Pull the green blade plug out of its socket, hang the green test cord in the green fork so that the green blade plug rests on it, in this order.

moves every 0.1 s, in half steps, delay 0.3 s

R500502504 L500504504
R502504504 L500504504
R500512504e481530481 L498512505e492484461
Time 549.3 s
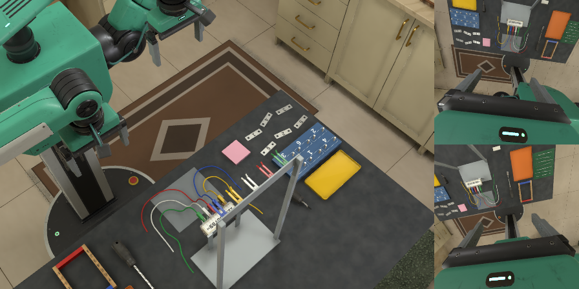C557 R441715380500600499424500435110e365673336 L480696441500600499423500436110e490661537

R498524505e482544483 L498524508e492500461
R498536505e482556483 L500538509e492512461
R501546506e482562480 L504546507e494516460
R503556505e485566476 L503556505e497518461
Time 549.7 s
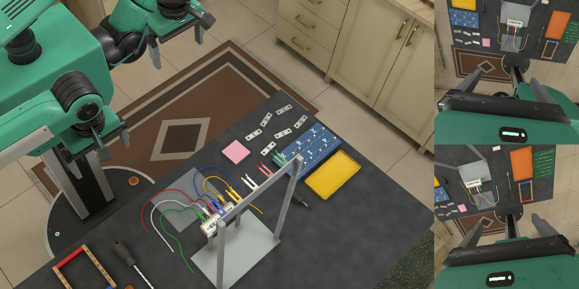C557 R441717380500600499424500436110e365674335 L480698440500600500423500436110e490662537

R504552503e484564479 L502552504e497516461
R502544504e482560480 L502546504e492514461
R500540504e481558481 L501542506e492514461
R500542504e481558481 L501542506e493514463
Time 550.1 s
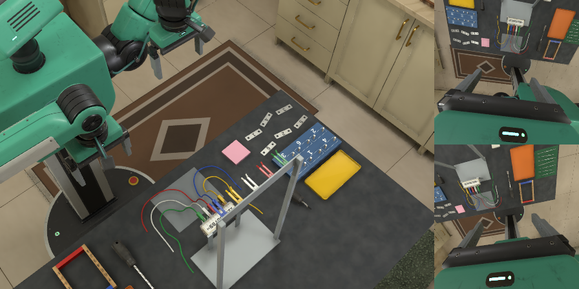C557 R441728380500600499424500435110e365683335 L480709441500600500423500436110e491671537

R502540504e482558483 L501540506e492514461
R502542504e482558483 L503540505e492514461
R502542504e482558483 L501542506e493514463
R500542504e483558482 L501542506e493514463
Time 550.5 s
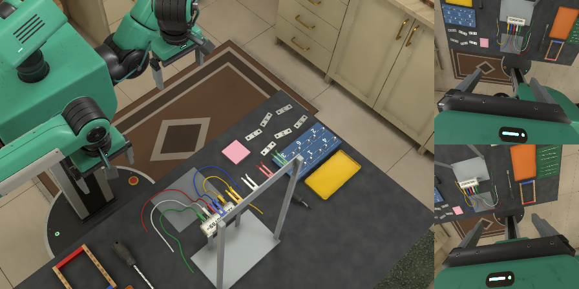C557 R441737380500600499424500435110e365692335 L480717441500600500423500436110e491679537

R500540504e483558482 L501542506e492514464
R500540504e482558483 L501542506e492514464
R502540504e482558483 L500540504e492514461
R502542504e482558483 L500542504e493516463
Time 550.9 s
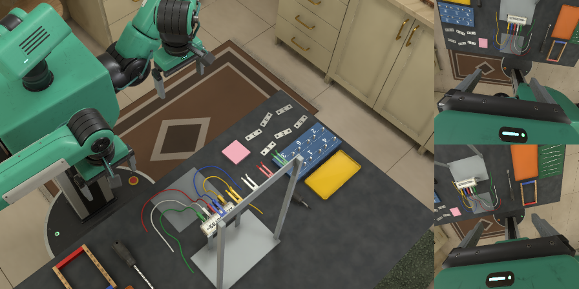C557 R441745380500600499424500435110e365701335 L480726441500600500423500436110e491688537

R500540504e482558483 L500540504e492516464
R500534504e482556484 L501534506e489514463
R500522504e483546486 L501522506e489506463
hold
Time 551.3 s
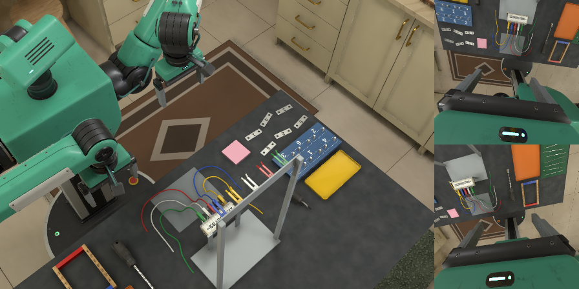C557 R441754380500600499424500435110e365709335 L480735441500600500423500436110e491697537

hold
hold
R502504504
hold
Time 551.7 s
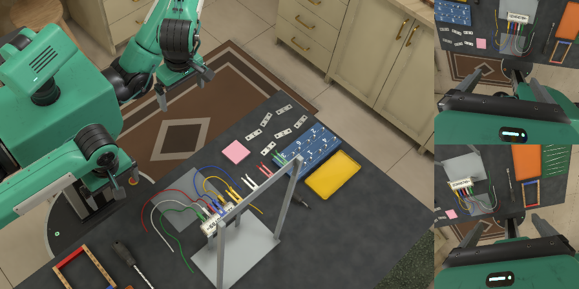C557 R441758380500600499424500435110e364716336 L480738441500600500423500436110e490703536

L502506504500500500460
L502522495500500500460e512484455
L500542484500500500460e532492442
L502566470500498500460e550500428
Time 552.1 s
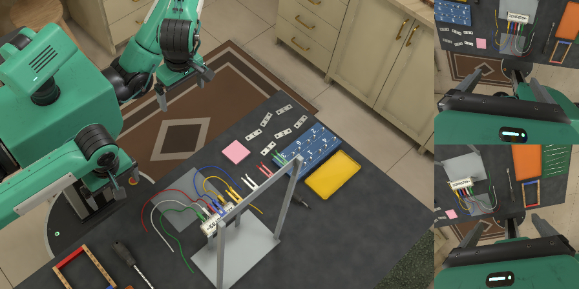C557 R441758380500600499424500435110e364716335 L480739441500600500423500436100e490703536

L503584460498498501460e547496418
L505598454498500501473e549500410
L504600452e540494406
L505602454498498501500e539498399
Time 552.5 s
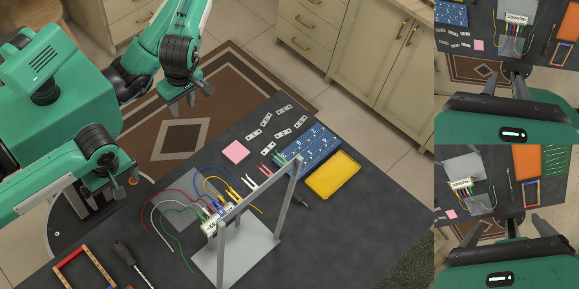C557 R441758380500600499424500435110e364716335 L480749435501600500424501435029e497706532

L506602456e540504397
L508602457e531502394
L508604457e532510392
L509604459e538522389
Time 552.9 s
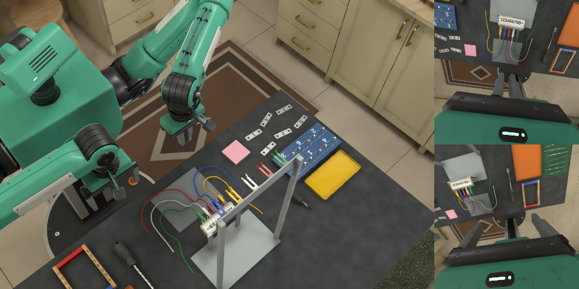C557 R441758380500600499424500435110e364715335 L481770424500600500424500435013e507709519

L512604459498498501500e541536391
L516604462e539544392
L515606465e529540393
L516602466e517528397
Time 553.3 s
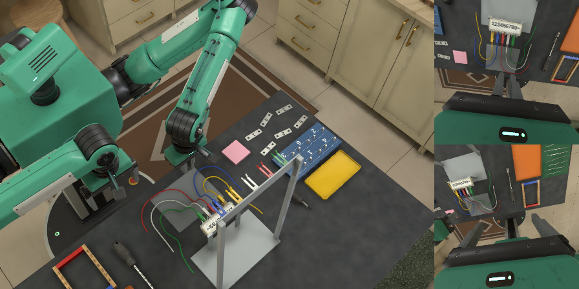C557 R441758380500600499424500435110e364715335 L482791414500600500424500435013e515715505

L518596470499498498500e511526403
L517582477
L515566485
L511546492
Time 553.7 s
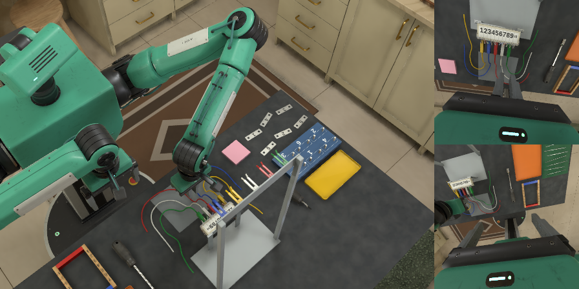C557 R441758380500600499424500435110e364715336 L486815405500600500425500434013e523725487

L510530497
L505516502
hold
L502500504
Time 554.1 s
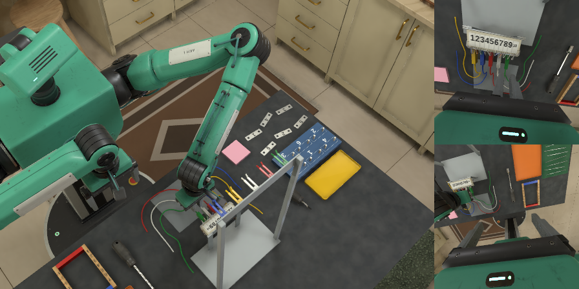C557 R441758380500600499424500435110e364715336 L488826402500600500425500433013e525729480

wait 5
L501502506
L502502508
hold
hold
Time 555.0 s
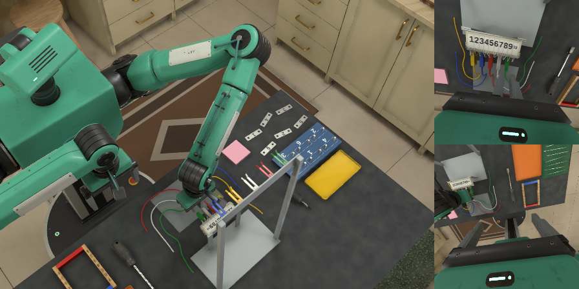C557 R441758380500600499424500435110e364715336 L488826402500600500425500433013e525729480

L502502504
hold
L508512498
L515522490
L515528490501500502500
L511528494
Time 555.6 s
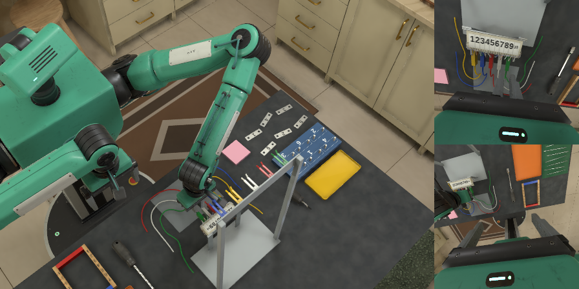C557 R441758380500600499424500435110e364715336 L488826402500600500425500433013e525729481

L506524499
L504520503
L502512504
hold
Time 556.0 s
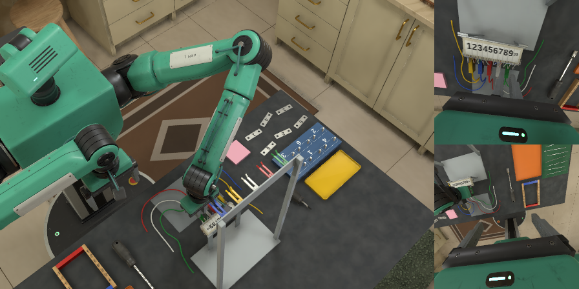C557 R441758380500600499424500435110e364715336 L491832399499600500425500433013e526732477

hold
hold
hold
hold
L501502502
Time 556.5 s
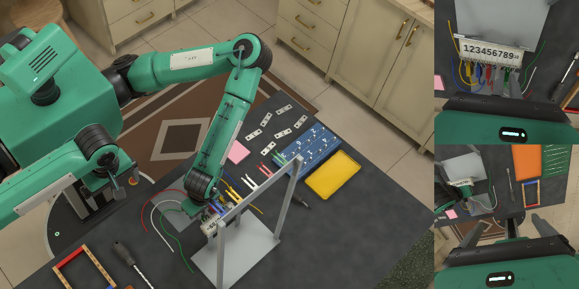C557 R441758380500600499424500435110e364715336 L491834399499600500425500433013e526733476

L501504502
L501508502
L502510504
L500512504
L500512504
L500512504
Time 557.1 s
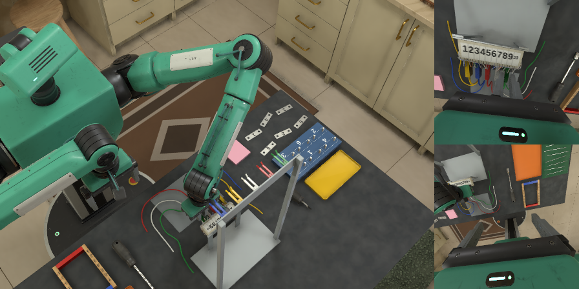C557 R441758380500600499424500435110e364715336 L491834399499600500425500433013e526733476

L502510504
L502512504
L500512504
L500512504
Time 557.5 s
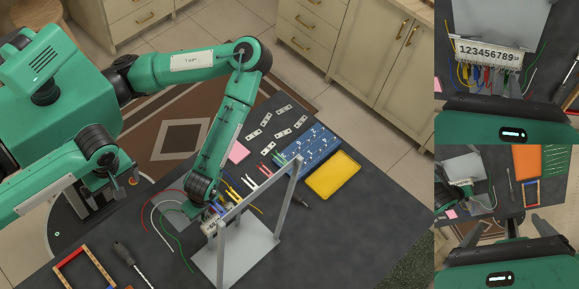C557 R441758380500600499424500435110e364715336 L491837399499600500425500433013e526734474

L502508504
L502506504
hold
hold
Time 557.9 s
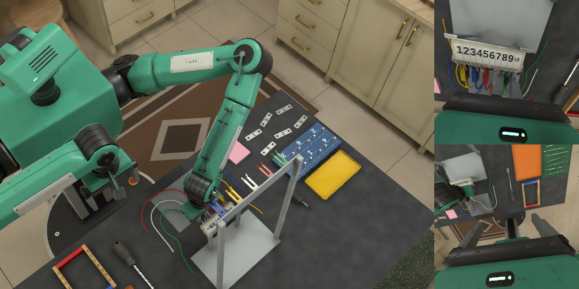C557 R441758380500600499424500435110e364715336 L491839399499600500425500433013e526735474

hold
L500500504500500500487
hold
hold
hold
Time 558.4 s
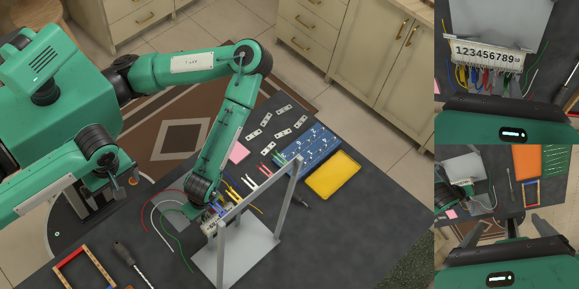C557 R441758380500600499424500435110e364715336 L491839399500600500425500433010e526735473

L498500505
L494500510
L490500515e498508476
L486500521e498506479
L481500524
L483500523
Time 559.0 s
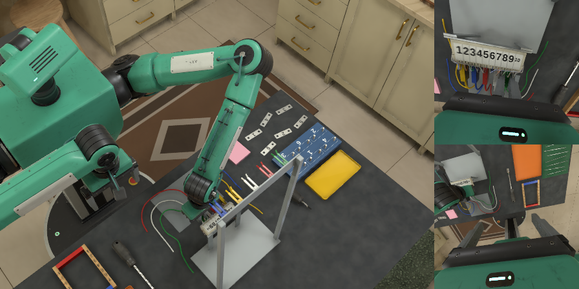C557 R441758380500600499424500435110e364715336 L491839399500600500426500433009e526735473

L485502522
L487504518
L491502514
hold
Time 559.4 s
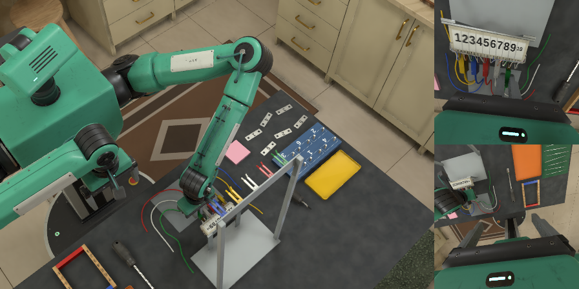C557 R441758380501600499424500435110e364715336 L487839403500600500425500433009e526734475

hold
hold
L500480504
L500456504496500497500
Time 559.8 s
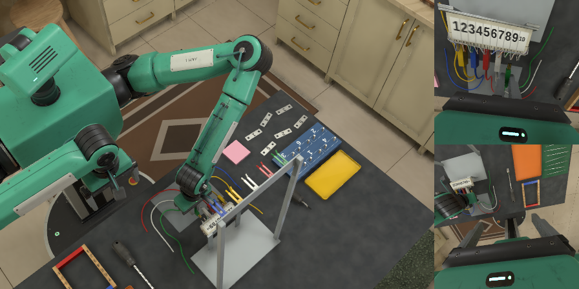C557 R441758380500600499424500435110e364716336 L485839405499600500425500433009e526734476

L501426506491500491500
L504408507485500485500e477450521
L503394505481500481500e477452529
L505390504478500480500e484470534
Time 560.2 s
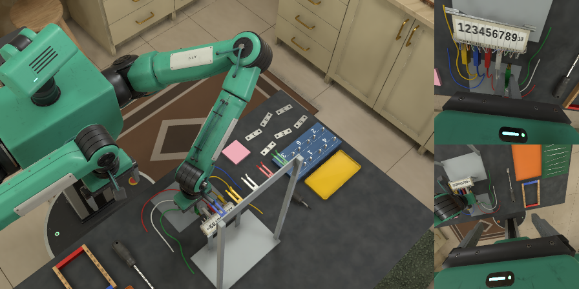C557 R441758380500600499424500435110e364715336 L485834405500600499425500433009e525731478

L506388503477500478500e483474532
L509388504477500478500e476464527
L511388503478498480500e468456522
L513388502478498480500e468456520
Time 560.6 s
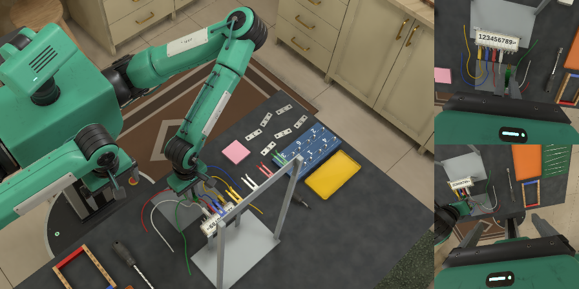C557 R441758380500600499424500435110e364716336 L486810406514598484425500434009e521722496

L514388501477500478500e468460517
L515386503476500477500e469464514
L518386504477500478500
L522386502477500478500
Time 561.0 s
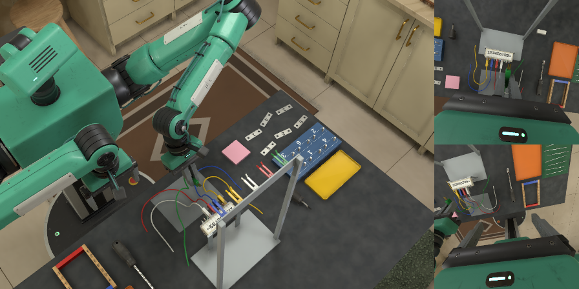C557 R441758380500600499424500435110e364715335 L487785406529590468426500433009e516716509

L526386502477500478500e474472507
L529386503476500477500e479476502
L536386503474498478500e482478501
L540390503474498478500e484480500
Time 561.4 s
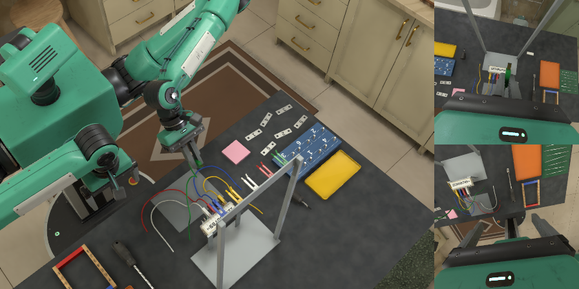C557 R441758380500600499424500435110e364716335 L491764406540579454425500434009e512714518

L552396504476500477500e482480501
L564402504476500477500
L581418502474500478500
L595444503474498478500
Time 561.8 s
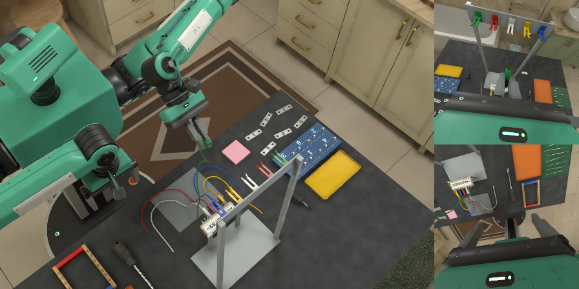C557 R441758380500600499424500435110e364716335 L498737405553560440425500433009e508715528

L601482502474498478500
L595512503477500478500
L578528505482500483500
L557534505489500488500
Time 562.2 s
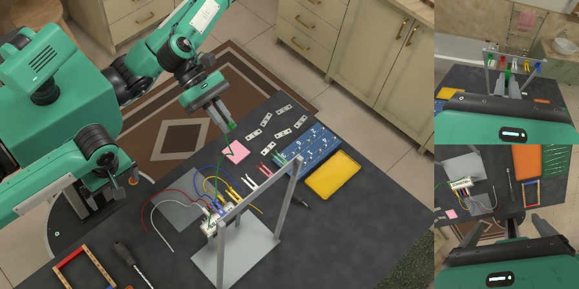C557 R441758380501600499424500435110e364715335 L513722405560542432425500433009e510720533

L539528504494500494500
L525520505
L513510507
hold
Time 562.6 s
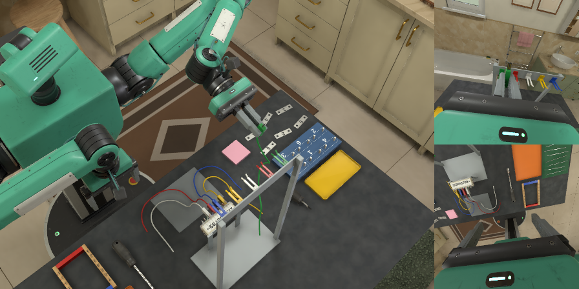C557 R441758380500600499424500435110e364716335 L530726404565525428426500433009e516732537

hold
hold
hold
hold
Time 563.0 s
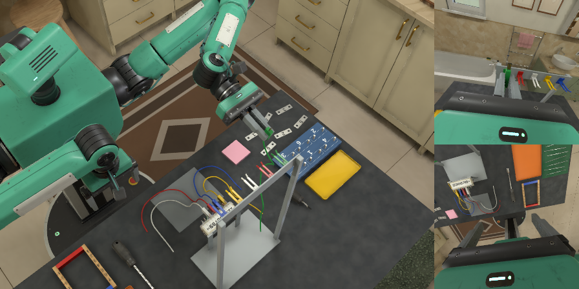C557 R441758380500600499424500435110e364716335 L533729404565524428425500433009e517735538

L501500506
hold
hold
L501500506
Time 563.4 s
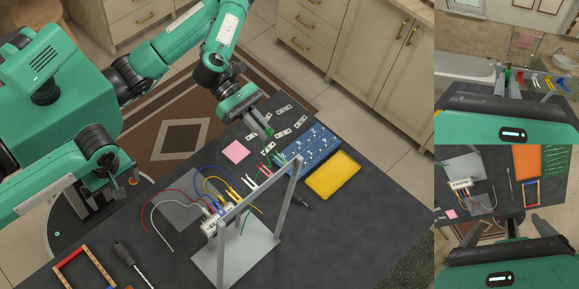C557 R441758380500600499424500435110e364716335 L533729404565524428425500433009e517735538

hold
hold
hold
hold
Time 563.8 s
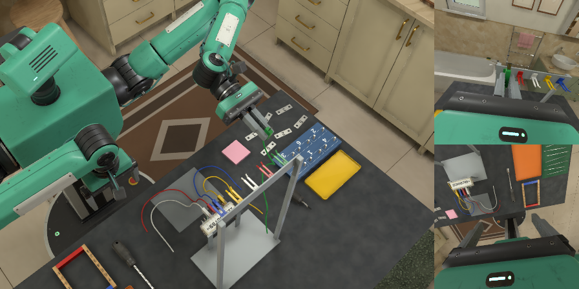C557 R441758380500600499424500435110e364716335 L533728404565524428425500433009e517735538

hold
hold
hold
hold
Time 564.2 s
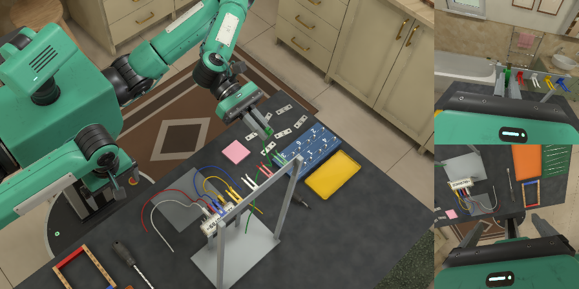C557 R441758380500600499424500435110e364716335 L533728404565524428425500433009e517735538

hold
hold
hold
hold
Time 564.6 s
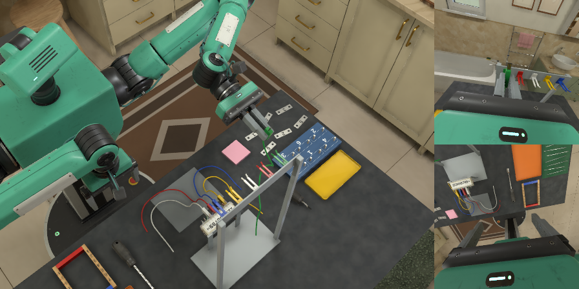C557 R441758380500600499424500435110e364716335 L533728404565524428425500433009e517735538

hold
hold
hold
hold
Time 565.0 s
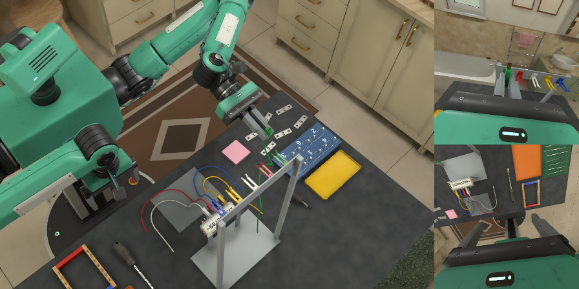C557 R441758380500600499424500435110e364716335 L533728404565524428425500433009e517735538

hold
hold
hold
hold
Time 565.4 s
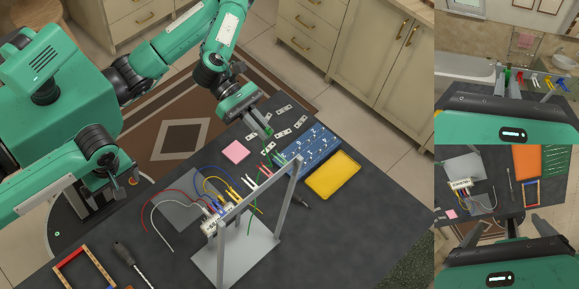C557 R441758380500600499424500435110e364716335 L533728404565524428425500433009e517735538

hold
hold
hold
hold
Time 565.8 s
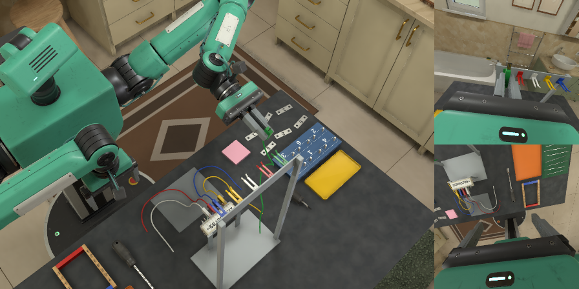C557 R441758380500600499424500435110e364716335 L533728404565524428425500433009e517735538

hold
hold
hold
hold
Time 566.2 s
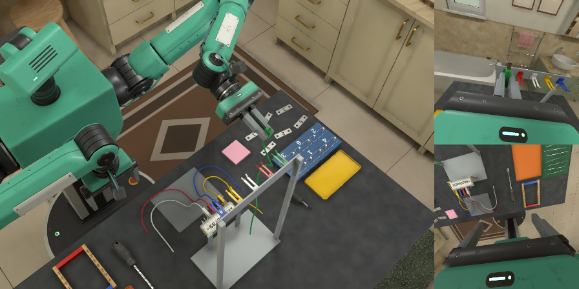C557 R441758380500600499424500435110e364716335 L533728404565524428425500433009e517735538

hold
hold
hold
hold
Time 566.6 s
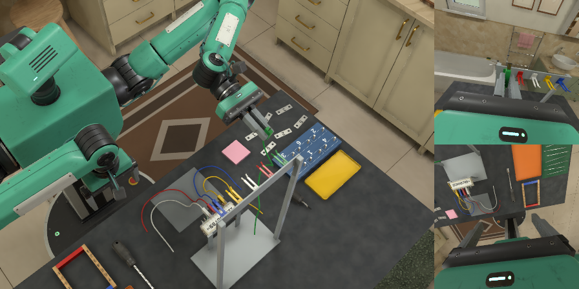C557 R441758380500600499424500435110e364716335 L533728404565524428425500433009e517735538

hold
hold
hold
hold
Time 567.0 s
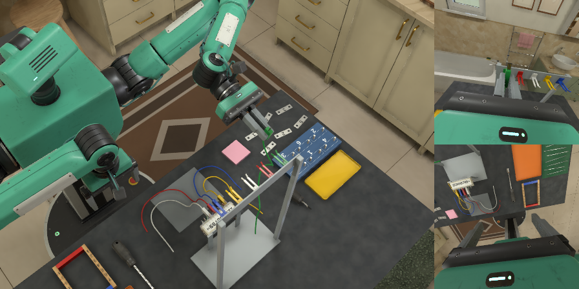C557 R441758380500600499424500435110e364716335 L533728404565524428425500433009e517735538

L508508498e506472460
L515514490
L520516482
L522514481
L520510482
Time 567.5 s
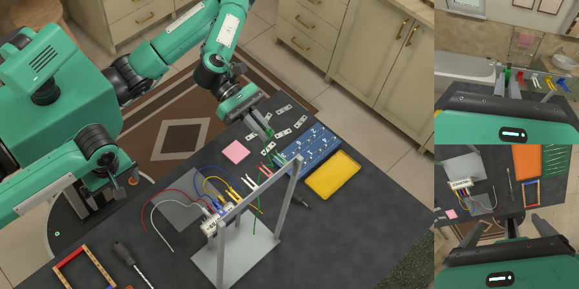C557 R441758380501600499424500435110e364716335 L534730403565524428425500433009e517735537

L519506485
L518504488
L516504491
L514506492
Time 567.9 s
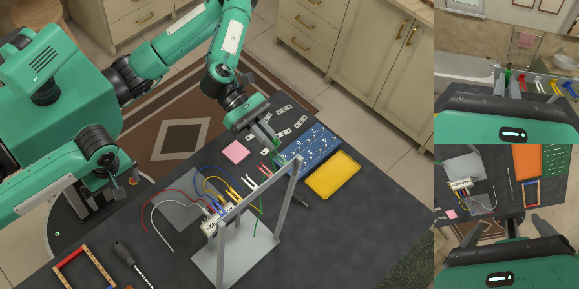C557 R441758380500600499424500435110e364716335 L538732398565524428425500433009e518734534

L512510496
L506512499
L504510503
L502510504
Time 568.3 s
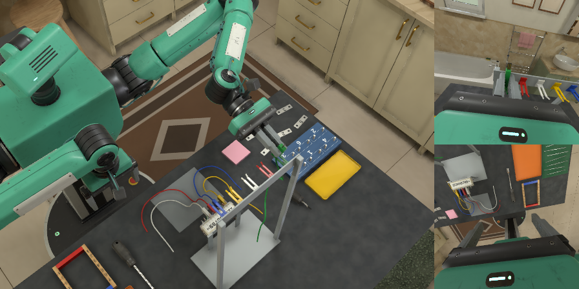C557 R441758380500600499424500435110e364716335 L542733395565524428425500433009e519732530

L503510505
hold
L501502506
hold
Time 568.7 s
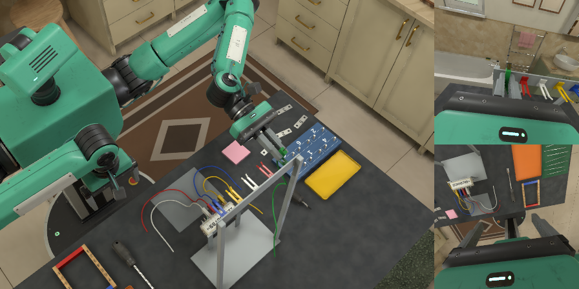C557 R441758380500600499424500435110e364716335 L542735394565524428426500433009e519733530

hold
hold
hold
hold
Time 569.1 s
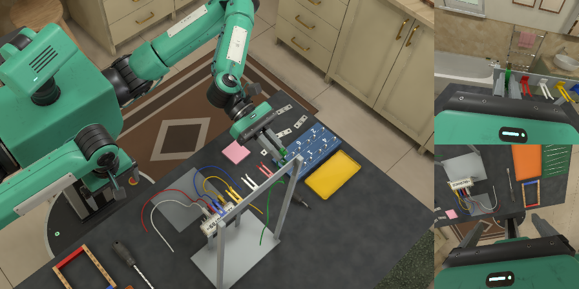C557 R441758380500600499424500435110e364716335 L542735394565524428426500433009e519733530

hold
hold
hold
hold
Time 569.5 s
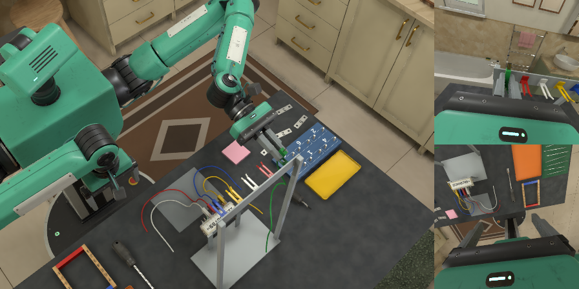C557 R441758380500600499424500435110e364716335 L542735394565524428426500433009e519733530

hold
hold
hold
hold
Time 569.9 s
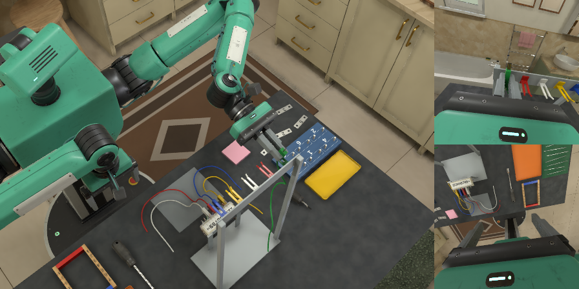C557 R441758380500600499424500435110e364716335 L542735394565524428426500433009e519733530

hold
hold
hold
L501502506500500500531
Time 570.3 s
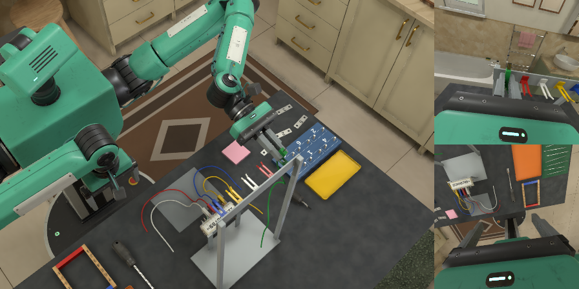C557 R441758380500600499424500435110e364716335 L542735394565524428426500433009e519733530

hold
hold
hold
L501500506498500501540
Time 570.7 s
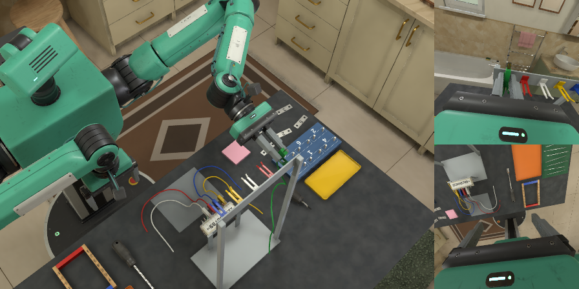C557 R441758380500600499424500435110e364716335 L542735394565524428425500433026e519733530

L493496513498500501540
L484492525500500500540
L471484539500498500530
L461478550e493484499
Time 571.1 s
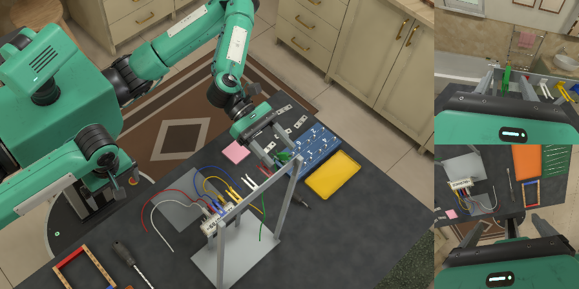C557 R441758380500600499424500435110e364716335 L542735394565524427425500433072e519733530

L460478551500500500500
L466482546
L473486535
L484492525
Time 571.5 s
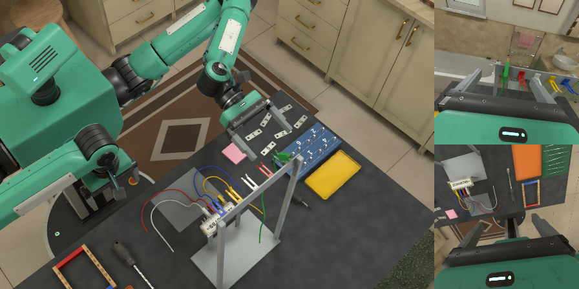C557 R441758380500600499424500435110e364716335 L534731403565524428426500433110e518736537

L492496515
L499498510
hold
hold
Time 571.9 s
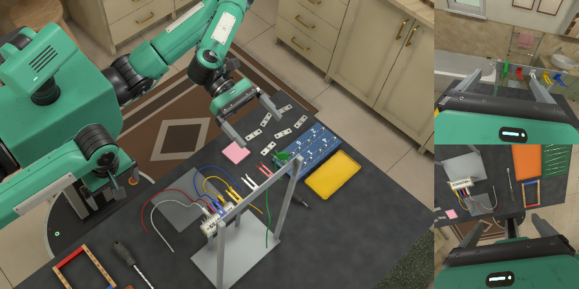C557 R441758380500600499424500435110e364716335 L529729408565524428426500433110e516738540

hold
hold
hold
hold
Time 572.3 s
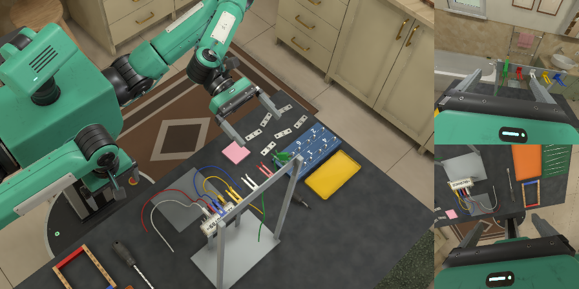C557 R441758380500600499424500435110e364716335 L529729408565524428426500433110e516738540

hold
hold
hold
hold
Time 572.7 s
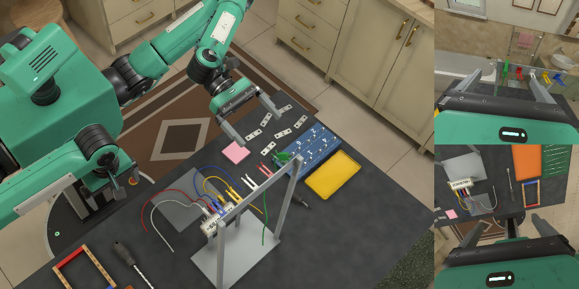C557 R441758380500600499424500435110e364716335 L529729408565524428426500433110e516738540

hold
hold
hold
hold
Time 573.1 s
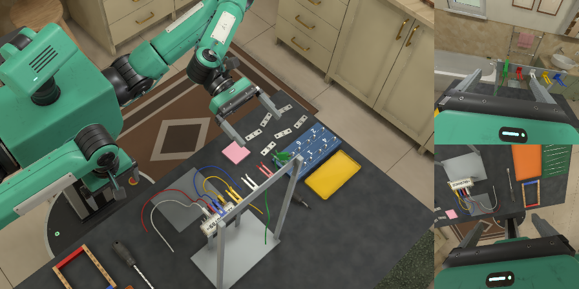C557 R441758380500600499424500435110e364716335 L529729408565524428426500433110e516738540

hold
hold
hold
hold
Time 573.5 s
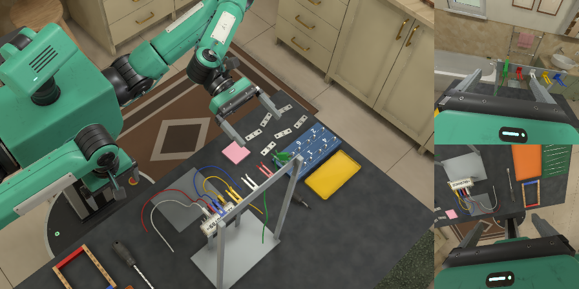C557 R441758380500600499424500435110e364716335 L529729408565524428426500433110e516738540

hold
hold
hold
hold
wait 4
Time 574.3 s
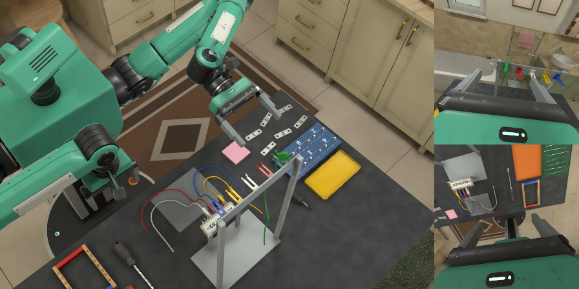C557 R441758380500600499424500435110e364716335 L529729408565524428426500433110e516738540

hold
hold
hold
hold
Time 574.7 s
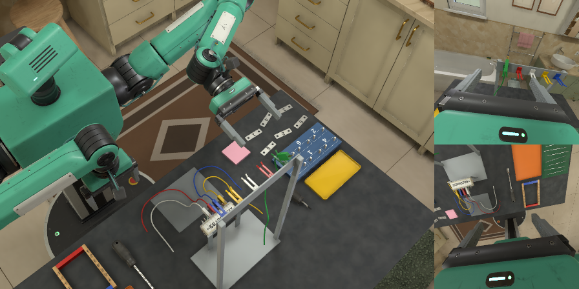C557 R441758380500600499424500435110e364716335 L529729408565524428426500433110e516738540

done
